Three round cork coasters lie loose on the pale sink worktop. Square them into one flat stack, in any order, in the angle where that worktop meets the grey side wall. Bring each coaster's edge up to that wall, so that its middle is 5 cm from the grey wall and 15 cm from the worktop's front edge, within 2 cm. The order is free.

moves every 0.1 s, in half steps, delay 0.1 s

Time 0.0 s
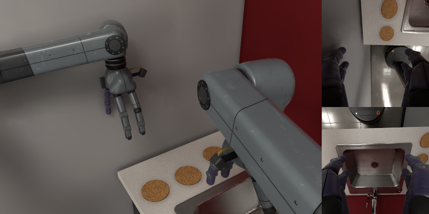C528 R536611348500600500451500587151t522413676i522587676m478587676r478413676e540562240 L463607429500600500549500413151t522588676i522412676m478412676r478588676e367555381

hold
R500502500 L500502500
R500512500e500512500 L500512500e500512500
R500524500e500526500 L501524498e500526500
R500536500e500536500 L501534498e500536500
R500544500e501540498 L500542500e498540499
R501550498e503546499 L500550500e497544501
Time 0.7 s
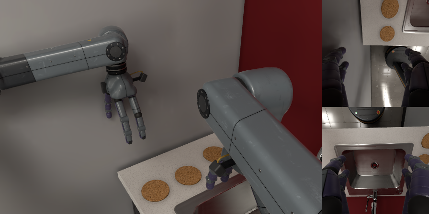C528 R536616348500600500451500587151t522413676i522587676m478587676r478413676e540567240 L463612429500600500549500413151t522588676i522412676m478412676r478588676e367560382

R501544498e503544499 L500546500e500542500
R500542500e500540500 L500542500e500542500
R500542500e500540500 L500540500e500542500
R500538500e500540500 L498538499e500540500
R500538500e500540500 L500538500e500538500
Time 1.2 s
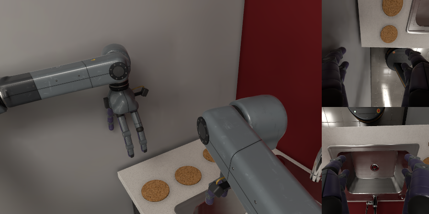C528 R536630348500600500451500587151t522413676i522587676m478587676r478413676e540581240 L463625429500600500549500413151t522588676i522412676m478412676r478588676e366574382

R501538498e500538500 L501538498e500538500
R501536498e500538500 L501536498e500538500
R500536500e500538500 L500536500e500538500
R498536499e500538500 L500536500e500538500
R498538499e500538500 L500538500e500538500
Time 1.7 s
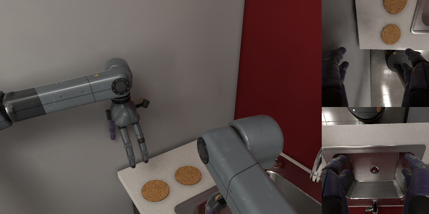C528 R536639348500600500451500587151t522413676i522587676m478587676r478413676e540589240 L463635429500600500549500413151t522588676i522412676m478412676r478588676e366582382

R500538500e500538500 L500538500e500538500
R500538500e500538500 L498538499e500538500
R501536498e500538500 L499536497e500538500
R501538498e500538500 L501536498e500538500
R500536500e500536500 L500536500e500538500
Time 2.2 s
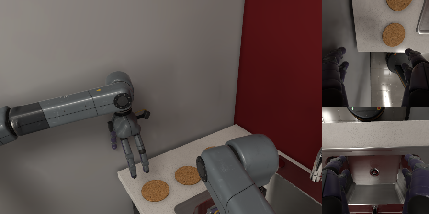C528 R536650348500600500451500587151t522413676i522587676m478587676r478413676e540600240 L463645429500600500549500413151t522588676i522412676m478412676r478588676e366593382

R500530500e497534501 L500530500e501534498
R500518500e497526501 L500520500e503526499
hold
hold
hold
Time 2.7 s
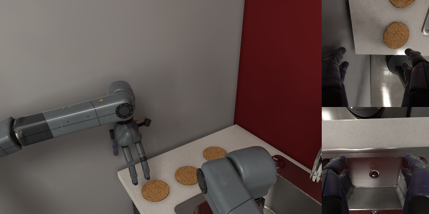C528 R536656348500600500451500587151t522413676i522587676m478587676r478413676e540607240 L463652430500600500549500413151t522588676i522412676m478412676r478588676e367600381

hold
hold
R500502500 L504502497500508500500t500495500i500505500m500505500r500495500
L510504494500516500500t500488500i500512500m500512500r500488500
L515506492500522500500t500489500i500512500m500512500r500488500
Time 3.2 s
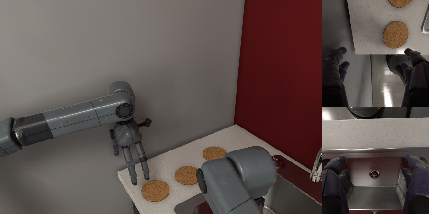C528 R536656348500600500451500587151t522413676i522587676m478587676r478413676e540607240 L463652429500600500545500411149t522584676i522416676m478416676r478584676e367600382

L519508489500524500500t500491500i500511500m500511500r500489500
L524508488500528500500t500494500i500511500m500511500r500489500
L527510487500530500500t500495500i500511500m500511500r500489500
L531512484500532500500t500495500i500504500m500504500r500496500
L536514482501532498500t500493500i500504500m500504500r500496500
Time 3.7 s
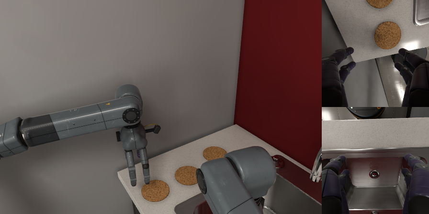C528 R536656348500600500451500587151t522413676i522587676m478587676r478413676e540607240 L469654426499600500521500402117t522570676i522435676m478435676r478565676e370600384

L539516482501532498500t500501500i500503500m500503500r500497500
L537518481498534499500t500495501i500516500m500516500r500484500
L537518481498534499500t500497500i500501500m500501500r500499500
L535518484501534498500i500503500m500503500r500497500
L530518486501532498500t500498499i500493500m500493500r500507500
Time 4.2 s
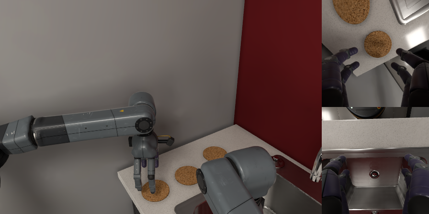C528 R536656348500600500451500587151t522413676i522587676m478587676r478413676e540607240 L480659421499600500489500401102t522564677i522442676m478442676r478558676e377597385

L524520488499530497500
L518518491499528497500
L513518493500526500500
L507516495500522500500
L504512497501518498500
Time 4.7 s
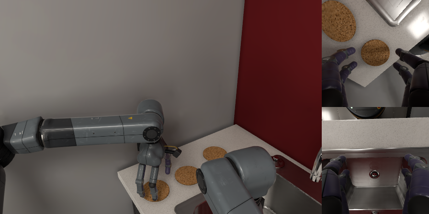C528 R536656348500600500451500587151t522413676i522587676m478587676r478413676e540607240 L485664418499600500462500407106t522562676i522437676m478437676r478563676e381596386

L500506500501510498500
L498502499500504500500
hold
hold
L500510500
L500522500t500493500i500503500m500503500r500497500
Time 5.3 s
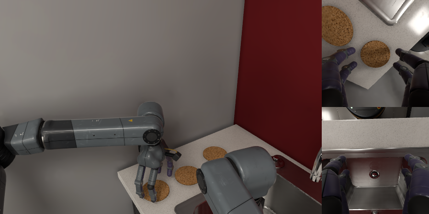C528 R536656348500600500451500587151t522413676i522587676m478587676r478413676e540607240 L485665418500600500456500410106t522562676i522437676m478437676r478563676e381598387

L498528499t500492500i500504500m500504500r500496500
L500524500t500494500
L501514498t500499500i500504500m500504500r500496500
Lt500501500i500504500m500504500r500496500
Li500504500m500504500r500496500
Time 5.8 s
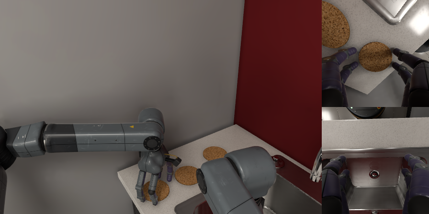C528 R536656348500600500451500587151t522413676i522587676m478587676r478413676e540607240 L485671418500600500456500410094t522555676i522442676m478442676r478558676e381599387

Lt500499500i500504500m500504500r500496500
Lt500497500i500504500m500504500r500496500
Li500504500m500504500r500496500
Lt500496500i500504500m500504500r500495500
Lt500495500i500505500m500500499
Lt500495500i500505500m500499500r500501500
Lt500495500i500505500m500499500
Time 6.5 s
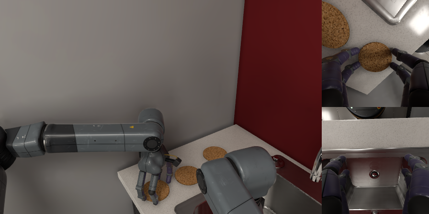C528 R536656348500600500451500587151t522413676i522587676m478587676r478413676e540607240 L485671418500600500456500410082t522551676i522450676m478447676r478552676e381599387

Lt500495500i500505500
Lt500495500i500505500
Lt500499500i500501500m500501500r500499500
Lt500497500i500506499m500506500r500494500
Lt500496499i500508498m500509499r500491499
hold
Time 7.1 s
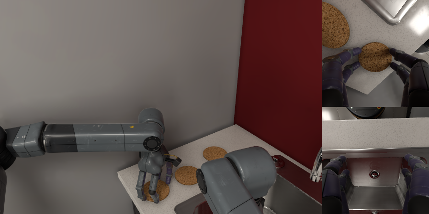C528 R536656348500600500451500587151t522413676i522587676m478587676r478413676e540607240 L485671418500600500456500410072t522545676i522454676m478447676r478552676e381599387

Lt500494499i500509499m500508499r500491499
Lt500495500i500509499m500507500r500492500
Lt500495500i500510499m500508500r500491500
Li500511499r500490500
L498502499r500490499
L498496499
L500488500
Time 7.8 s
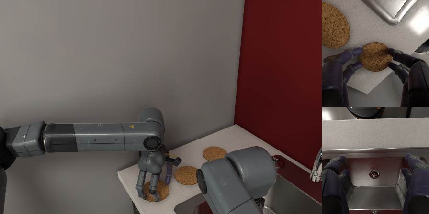C528 R536656348500600500451500587151t522413676i522587676m478587676r478413676e540607240 L485670418500600500456500410064t522541676i522457676m478453676r478548676e381599387

L500476504500504500500
L499468511500510500500
L501466530500518500500
L501470547500524500500
L500482565502528501500
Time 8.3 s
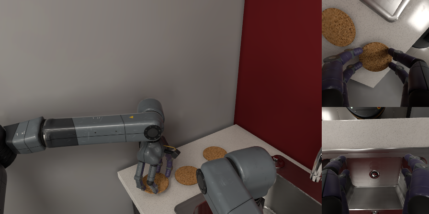C528 R536656348500600500451500587151t522413676i522587676m478587676r478413676e540607240 L485663422500600500448500415064t522541676i522457676m478453676r478548676e382597387

L500494579502532501500
L500500583502534501500
L501500581502534501500
L498504578502532501500
L499510573502530501500
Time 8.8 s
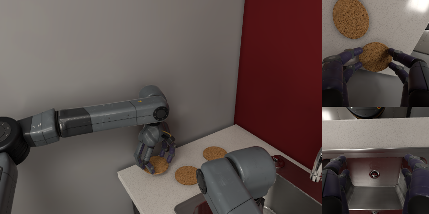C528 R536656348500600500451500587151t522413676i522587676m478587676r478413676e540607240 L485662444499600500424499435064t522541676i522457676m478453676r478548676e391595388

L497522555503526499500
L496530534503522499500
L494528517503514499500
L496520507
L498514504
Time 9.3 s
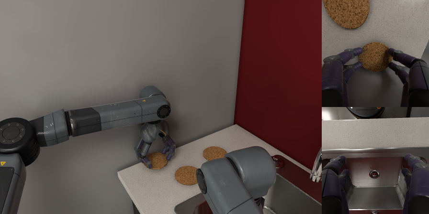C528 R536656348500600500451500587151t522413676i522587676m478587676r478413676e540607240 L484669455499600501413500451064t522541676i522457676m478453676r478548676e397598390

L499510502
L500506500
hold
hold
hold
Lt500502500i500503500m500502500r500496500
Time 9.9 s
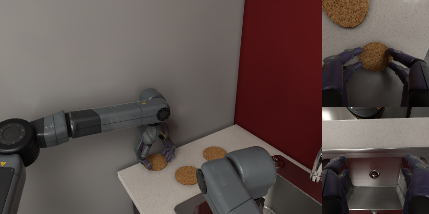C528 R536656348500600500451500587151t522413676i522587676m478587676r478413676e540607240 L484670455499600502413500451064t522541676i522457676m478453676r478548676e397598390

L500498500t500513500i500490500m500492500r500506500
Lt500521500i500481500m500485500r500513500
Lt500518500i500481500m500485500r500514500
Lt500510500
hold
hold
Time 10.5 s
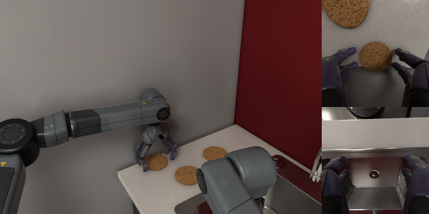C528 R536656348500600500451500587151t522413676i522587676m478587676r478413676e540607240 L484670455499600502413500451103t522561676i522439676m478439676r478561676e397598390

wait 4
L500496500
L501486498
L505476494
L519468485
L535468475
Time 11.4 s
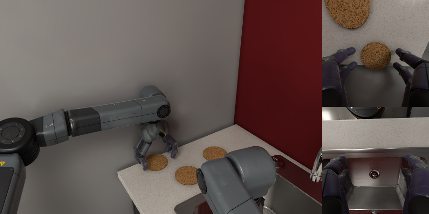C528 R536656348500600500451500587151t522413676i522587676m478587676r478413676e540607240 L485667454500600502413500451105t522562676i522438676m478438676r478562676e397597390

L557478464
L571490458
L577496454498502499500
L577500454
L572506456498500499500
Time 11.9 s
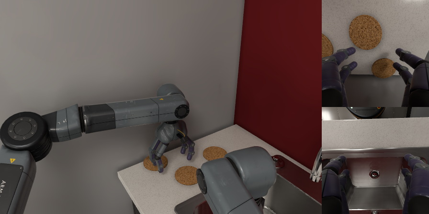C528 R536656348500600500451500587151t522413676i522587676m478587676r478413676e540607240 L502663443499600501413500451105t522562676i522438676m478438676r478562676e408592388

L562512462
L546516472499500497500
L527516482
L511510492
L504502497
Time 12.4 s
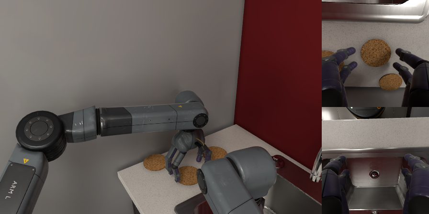C528 R536656348500600500451500587151t522413676i522587676m478587676r478413676e540607240 L515666435500600500413500451105t522562676i522438676m478438676r478562676e419591386

hold
hold
L497510496
L497518492t500493500i500504500m500504500r500496500
L498522495t500492500i500505500m500505500r500495500
L499520497t500494500i500505500m500505500
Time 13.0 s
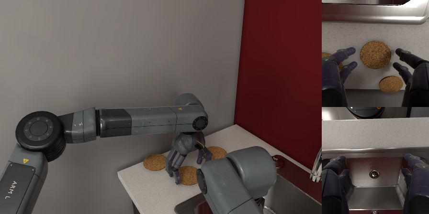C528 R536656348500600500451500587151t522413676i522587676m478587676r478413676e540607240 L515668434500600500413500451103t522561676i522438676m478438676r478562676e418591386

L499514497t500499500i500505500m500505500r500495500
hold
L500500500t500499500
Lt500501500i500503500m500503500r500497500
Lt500497500i500508500m500509500r500492500
Lt500493499i500513499m500513499r500487499
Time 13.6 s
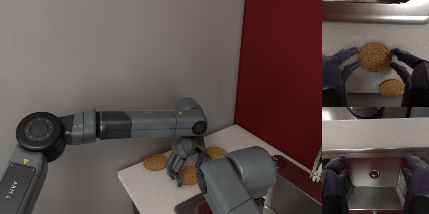C528 R536656348500600500451500587151t522413676i522587676m478587676r478413676e540607240 L515671434500600500413500451091t522555676i522446676m478445676r478555676e418592387

Lt500495500i500508500m500509500r500492500
Lt500498500m500507500
Lt500494500i500507500m500511500r500489500
Lt500493499i500508499m500512499r500488499
Lt500493500i500509499m500513499r500487499
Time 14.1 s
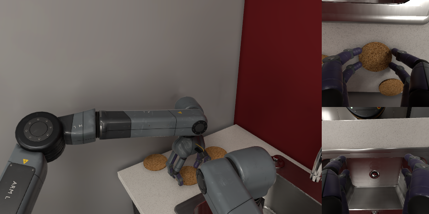C528 R536656348500600500451500587151t522413676i522587676m478587676r478413676e540607240 L515671434500600501413501451071t522547676i522457676m478453676r478548676e418592386

Lt500496500
hold
hold
hold
L498496499
L497482501
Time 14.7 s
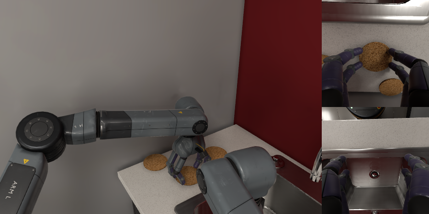C528 R536656348500600500451500587151t522413676i522587676m478587676r478413676e540607240 L515671434500600501413500451066t522542675i522457676m478454676r478548676e418592386

L490462506
L478450513
L451458529
L424474547
L411490556
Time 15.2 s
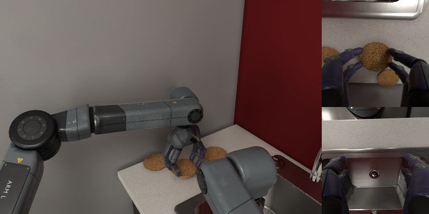C528 R536656348500600500451500587151t522413676i522587676m478587676r478413676e540607240 L510662438500600501413501451065t522542676i522458676m478455676r478549676e414591386

L410500557501500503500
L416510554
L429518547
L455530531
L480534517
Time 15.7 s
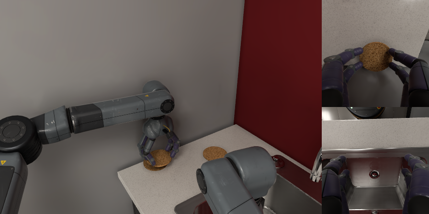C528 R536656348500600500451500587151t522413676i522587676m478587676r478413676e540607240 L486663454500600501413500451065t522542676i522458676m478455676r478549676e398597390

L495530506
L500518504
L499506502502500501500
hold
hold
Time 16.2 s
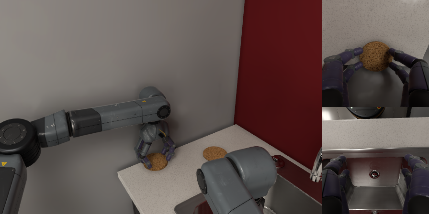C528 R536656348500600500451500587151t522413676i522587676m478587676r478413676e540607240 L484669455499600501413500451065t522542676i522458676m478455676r478549676e398598390

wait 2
Lt500504500i500500499m500504499r500492499
Lt500513500i500488500m500492500r500504500
Lt500519500i500480500m500484500r500512500
L501498498t500515500i500481500m500483500r500515500
Li500489500m500489500r500510500
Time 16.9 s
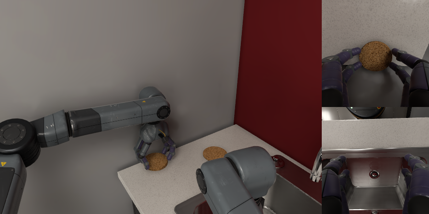C528 R536656348500600500451500587151t522413676i522587676m478587676r478413676e540607241 L484669455499600501413500451087t522554676i522448676m478448676r478553676e397598390

hold
Lm500499500
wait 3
L500498500
L500496500
L500492500
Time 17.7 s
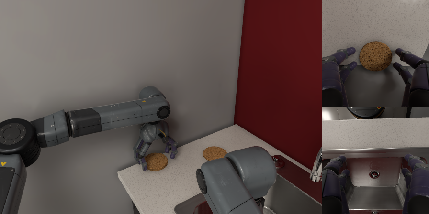C528 R536656348500600500451500587151t522413676i522587676m478587676r478413676e540607240 L484669455499600501413500451105t522562676i522438676m478438676r478562676e398598390

L501486498
L504482497
L506478496501498498500
L514474494500492496500
L522472491499484493500
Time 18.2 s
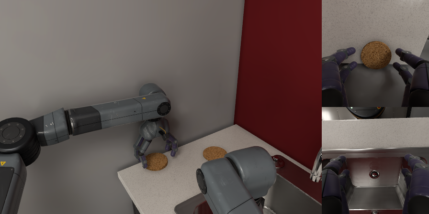C528 R536656348500600500451500587151t522413676i522587676m478587676r478413676e540607240 L485665455500600502413500451105t522562676i522438676m478438676r478562676e398597390

L534474490497476489500
L542478488496470487500t500497501i500504500m500504500r500497500
L547482488497468485500t500496500
L548486489498468486500t500491500i500512500m500512500r500488500
L552490491497468483500t500500499i500502500m500502500r500499500
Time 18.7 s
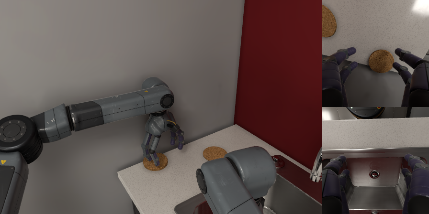C528 R536656348500600500451500587151t522413676i522587676m478587676r478413676e540607240 L495659452510600500427507432100t522560676i522440676m478440676r478560676e400595389

L555492494497468483500t500495500i500510500m500510500r500491500
L555494499497468485500t500503500i500496500m500496500r500504499
L555496503497468485500
L552498508497466483500
L552500513499468484500i500497500
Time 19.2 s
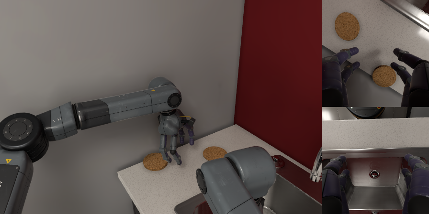C528 R536656348500600500451500587151t522413676i522587676m478587676r478413676e540607240 L510657451523597502453513413094t522557676i522444676m478444676r478556676e406593388

L549504518499468484500
L550504521497468483500
L549506523497468483500
L549506523499468484500
L549506523499468484500
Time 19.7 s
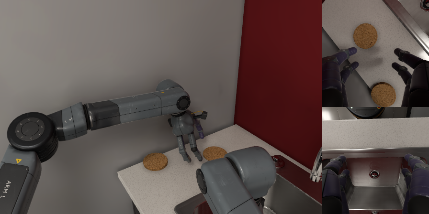C528 R536656348500600500451500587151t522413676i522587676m478587676r478413676e540607240 L525657456535593508484515402097t522558676i522442676m478442676r478558675e413593388

L549506523499468484500
L549506523497468483500e533498492
L549506523497468483500
L549506523499468484500
L546510524499466484500
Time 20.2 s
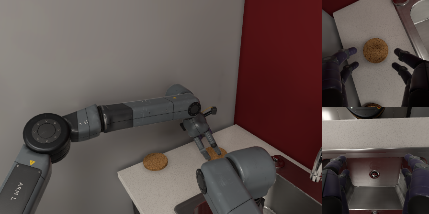C528 R536656348500600500451500587151t522413676i522587676m478587676r478413676e540607240 L540659463545587519519511403097t522558676i522442676m478442676r478558675e425593385

L543510522499466484500e530506495
L537512519499468484500e522510500
L532512516499468484500e520508501
L527512514498468486500e515504497
L520510510499474488500e507506499
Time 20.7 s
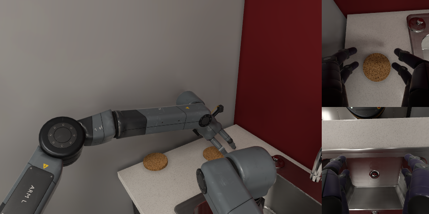C528 R536656348500600500451500587151t522413676i522587676m478587676r478413676e540607241 L550662468549582530547505412097t522558676i522442676m478442676r478558675e431595385

L512508506501480489500e504502502
L504504505501488494500
L502500501
hold
hold
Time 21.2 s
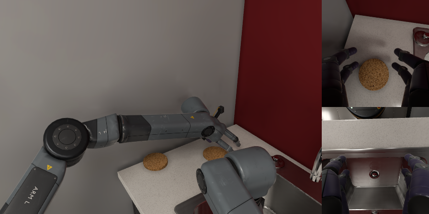C528 R536656348500600500451500587151t522413676i522587676m478587676r478413676e540607240 L554663470549579537561500420097t522558676i522442676m478442676r478558675e433595384

L499510502
L496520503t500497501i500503500m500502500r500497501
L495524504t500495500i500505500m500505500r500494501
L496520503t500498500i500502500m500502500r500498500
L497512501t500498500i500503500m500503500r500496500
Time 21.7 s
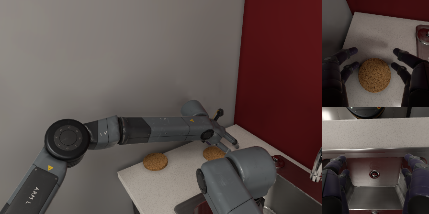C528 R536656348500600500451500587151t522413676i522587676m478587676r478413676e540607240 L553667470549579537560500420091t522555676i522445676m478445676r478555676e433597385

Lt500501500i500499500m500499500r500501500
hold
Lt500497500i500504500m500504500r500496500
Lt500496500m500505500r500495500
Lt500495500
Lt500498500m500502500r500497500
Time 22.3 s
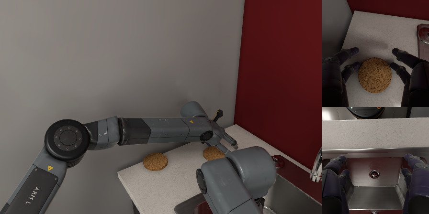C528 R536656348500600500451500587151t522413676i522587676m478587676r478413676e540607240 L553668470549579537560500420085t522552676i522448676m478447676r478552676e433597385

Lt500495500i500508500m500508500r500492500
Lt500494499i500509499m500509499r500491499
Lt500494499i500508499m500509499r500491499
L494504495496500503500t500502500i500496500m500498500r500502500
L486502488495500506500r500504501
L474504480492500512500m500496501
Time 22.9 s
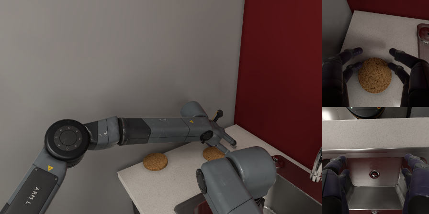C528 R536656348500600500451500587151t522413676i522587676m478587676r478413676e540607241 L552668470548579537560500420070t522545675i522457675m478453675r478547675e432597385

L464504473487500516500t500502500r500503500
L458504467486500520500m500498500r500502500
L456506467486500520500
L456506464483500520500
L456506464483500520500m500501500r500499500
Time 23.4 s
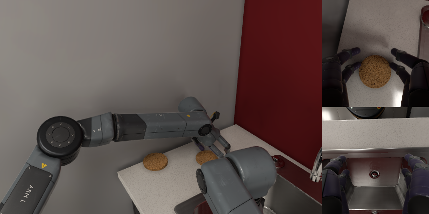C528 R536656348500600500451500587151t522413676i522587676m478587676r478413676e540607241 L541669462535590527561500420079t522550676i522451676m478449676r478552676e428594385

L455506466483500520500
L456506467483500520500
L464506470486500518500m500502500r500498500
L472506477488500514500
L483504485493500510500
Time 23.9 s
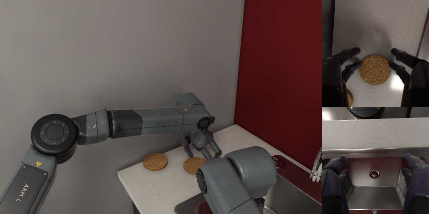C528 R536656348500600500451500587151t522413676i522587676m478587676r478413676e540607241 L531670454521597516560500420080t522550676i522451676m478449676r478551676e427592385

Lm500502500r500498501
hold
Lr500498501
L500502500500500500500t500504500i500495500m500497500r500502500
L500500500t500513500i500487500m500487500r500512500
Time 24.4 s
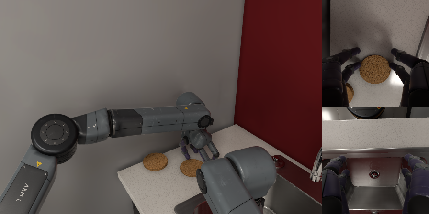C528 R536656348500600500451500587151t522413676i522587676m478587676r478413676e540607241 L528670452517598512561500420080t522550676i522451676m478450676r478550676e427592385

L500498500m500485500r500515500
L502496501m500490500r500515500
L502492501500502500500m500498500r500508499
L501488498499508502500r500500499
L500488500500516504500i500499500r500497500
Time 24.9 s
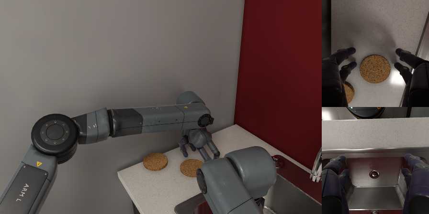C528 R536656348500600500451500587151t522413676i522587676m478587676r478413676e540607241 L528669452517598512559500420105t522562676i522438676m478437676r478566676e427592385

L500486500499526506500
L499486497499532506500r500498500
L494486495498532508500
L490488493498532508500
L488492489498534508500
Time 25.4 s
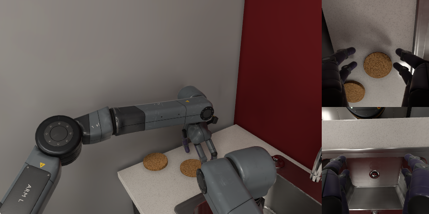C528 R536656348500600500451500587151t522413676i522587676m478587676r478413676e540607240 L527665451512599507533502406105t522562676i522438676m478437676r478563676e430594385

L485498486498534508500
L486500484498534508500
L488500485498532508500
L488502487498532508500
L489502490498534508500
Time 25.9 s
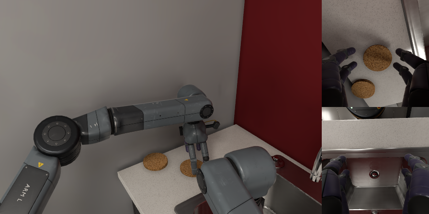C528 R536656348500600500451500587151t522413676i522587676m478587676r478413676e540607240 L523665447507600503505502400105t522562676i522438676m478437676r478563676e428594385

L493502492498534508500
L493502492498532508500
L496504494499526506500
L497504496499520506500
L499502497498512504500
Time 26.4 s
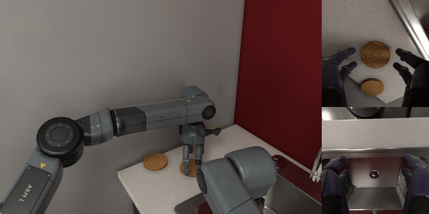C528 R536656348500600500451500587151t522413676i522587676m478587676r478413676e540607241 L521666445501600500476501403105t522562676i522438676m478437676r478563676e430596385

hold
hold
hold
L500510500
L500520500t500496500i500504500m500504500r500496500
L500524500t500495500i500505500m500505500r500495500
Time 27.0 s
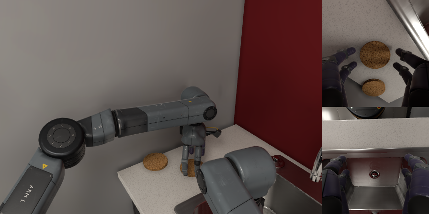C528 R536656348500600500451500587151t522413676i522587676m478587676r478413676e540607241 L521668445500600499473499404105t522562676i522438676m478437676r478562676e431596385

L500520500m500505500r500495500
L500512500i500505500m500505500r500495500
Lt500498500m500504500
hold
Lt500497500i500505500m500505500r500495500
Lt500497500i500505500m500505500r500495500
Lt500497500i500505500m500505500r500495500
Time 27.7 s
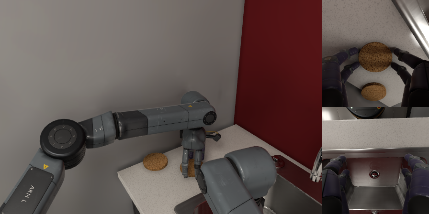C528 R536656348500600500451500587151t522413676i522587676m478587676r478413676e540607240 L521671445500600500473500404091t522556676i522446676m478445676r478554676e431598386

Lt500495500i500505500m500499500r500500501
Lt500495500i500505500m500499500r500501500
Lt500495500i500505500
Lt500495500i500505500
Lt500495500i500499500
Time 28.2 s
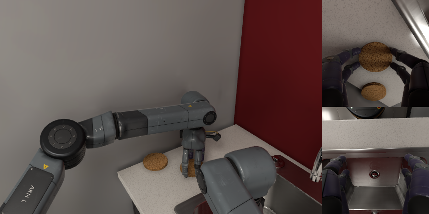C528 R536656348500600500451500587151t522413676i522587676m478587676r478413676e540607241 L521671445500600500473500404075t522547676i522453676m478446676r478554676e431598386

Lt500499500i500501500m500501500r500499500
Lt500497500i500507499m500506500r500494500
Lt500496500i500511499m500509500r500491500
Li500509499
Lt500494499i500508499m500509499r500491499
Lt500494499i500509499m500508499r500491499
Lt500495499i500510499m500508499r500491499
Lt500496500i500511499m500509500r500490500
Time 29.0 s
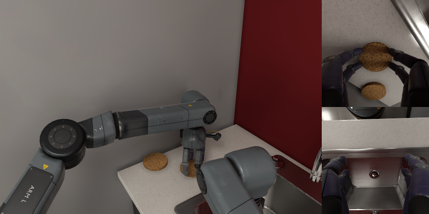C528 R536656348500600500451500587151t522413676i522587676m478587676r478413676e540607240 L521671445500600500473500404065t522541676i522458676m478454676r478549676e431598386

hold
L498502499500500500500r500490499
L498496499
L500488500m500508499
L500478500500504500500
L496470500500510500500r500489499
L490462502500516500500
L475460505500524500500
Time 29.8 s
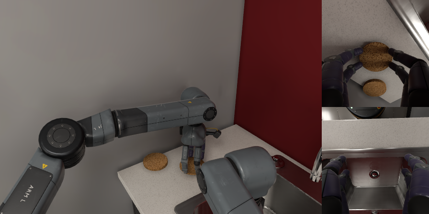C528 R536656348500600500451500587151t522413676i522587676m478587676r478413676e540607241 L521666445500600500469500405064t522542676i522458676m478454676r478549676e430596386

L458464508502528501500
L443476511502530501500
L435488514499534502500
L430498514499536502500
L430500514499534502500
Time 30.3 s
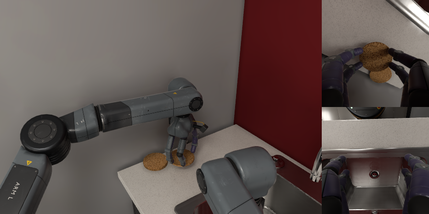C528 R536656348500600500451500587151t522413676i522587676m478587676r478413676e540607241 L509659448500600501445500416064t522542676i522458676m478454676r478549676e419595388

L430500514499534502500
L432502515499534502500
L437508513502532501500
L446514513502528501500
L461522511499524502500
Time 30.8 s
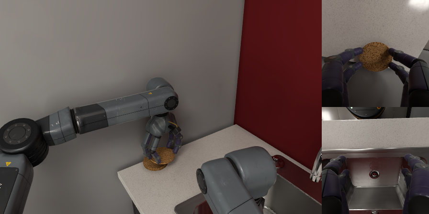C528 R536656348500600500451500587151t522413676i522587676m478587676r478413676e540607240 L490660452500600501421501439064t522542676i522458676m478454676r478549676e401599391

L479528510499518502500
L494526508501512503500
L498518504
L499510502
L497510501
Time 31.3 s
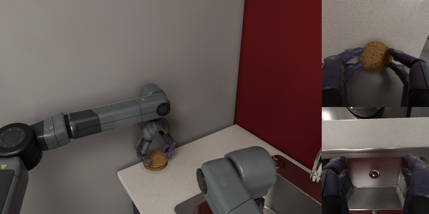C528 R536656348500600500451500587151t522413676i522587676m478587676r478413676e540607240 L485666455499600502413500451064t522542676i522458676m478454676r478549676e396603392

L499508502
hold
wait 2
Lt500498499i500507498m500506499r500491499
L500498500t500507500i500496500m500497500r500501500
Lt500517500i500484500m500487500r500510500
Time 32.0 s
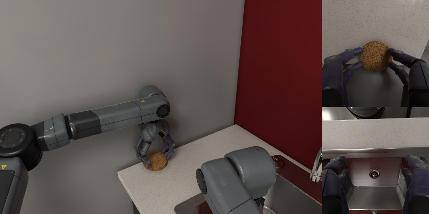C528 R536656348500600500451500587151t522413676i522587676m478587676r478413676e540607241 L485667455499600502413500451065t522542675i522458676m478454676r478549676e396603392

L501494498t500506500i500494500m500498500r500499500
L502484496t500508500i500489500m500492500r500506500
L503470495t500512500i500486500m500488500r500511500
L505450489t500517500i500481500m500482500r500518500
L510434480t500513500
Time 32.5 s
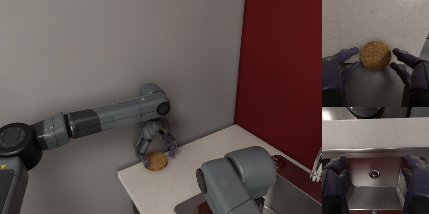C528 R536656348500600500451500587151t522413676i522587676m478587676r478413676e540607241 L485664455499600502413500451095t522557676i522444676m478443676r478556676e397602391

L519422467
L526420453
L534424443498500499500
L536428438
L534434441
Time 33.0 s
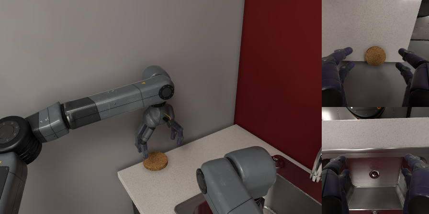C528 R536656348500600500451500587151t522413676i522587676m478587676r478413676e540607241 L491644445500600502413501451121t522570676i522430676m478430676r478570676e399595388

L532440447497500501500
L525454456
L517468471498500499500
L507484486
L502494496
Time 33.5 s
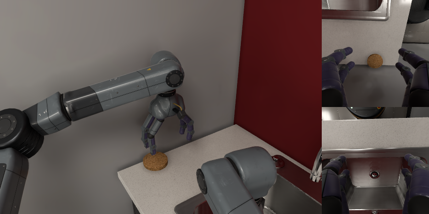C528 R536656348500600500451500587151t522413676i522587676m478587676r478413676e540607241 L498630431499600501413500451121t522570676i522430676m478430676r478570676e403588385

hold
L500500500
hold
hold
hold
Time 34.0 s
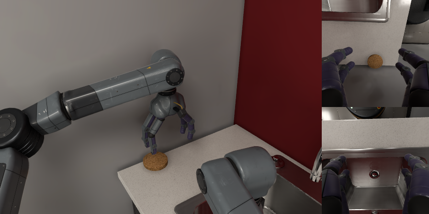C528 R536656348500600500451500587151t522413676i522587676m478587676r478413676e540607241 L498629431500600500413500451121t522570676i522430676m478430676r478570676e403587385

hold
hold
hold
hold
hold
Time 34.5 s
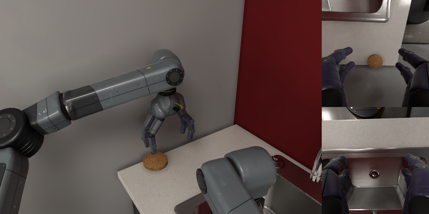C528 R536656348500600500451500587151t522413676i522587676m478587676r478413676e540607240 L498629431500600500413500451121t522570676i522430676m478430676r478570676e403587385

done
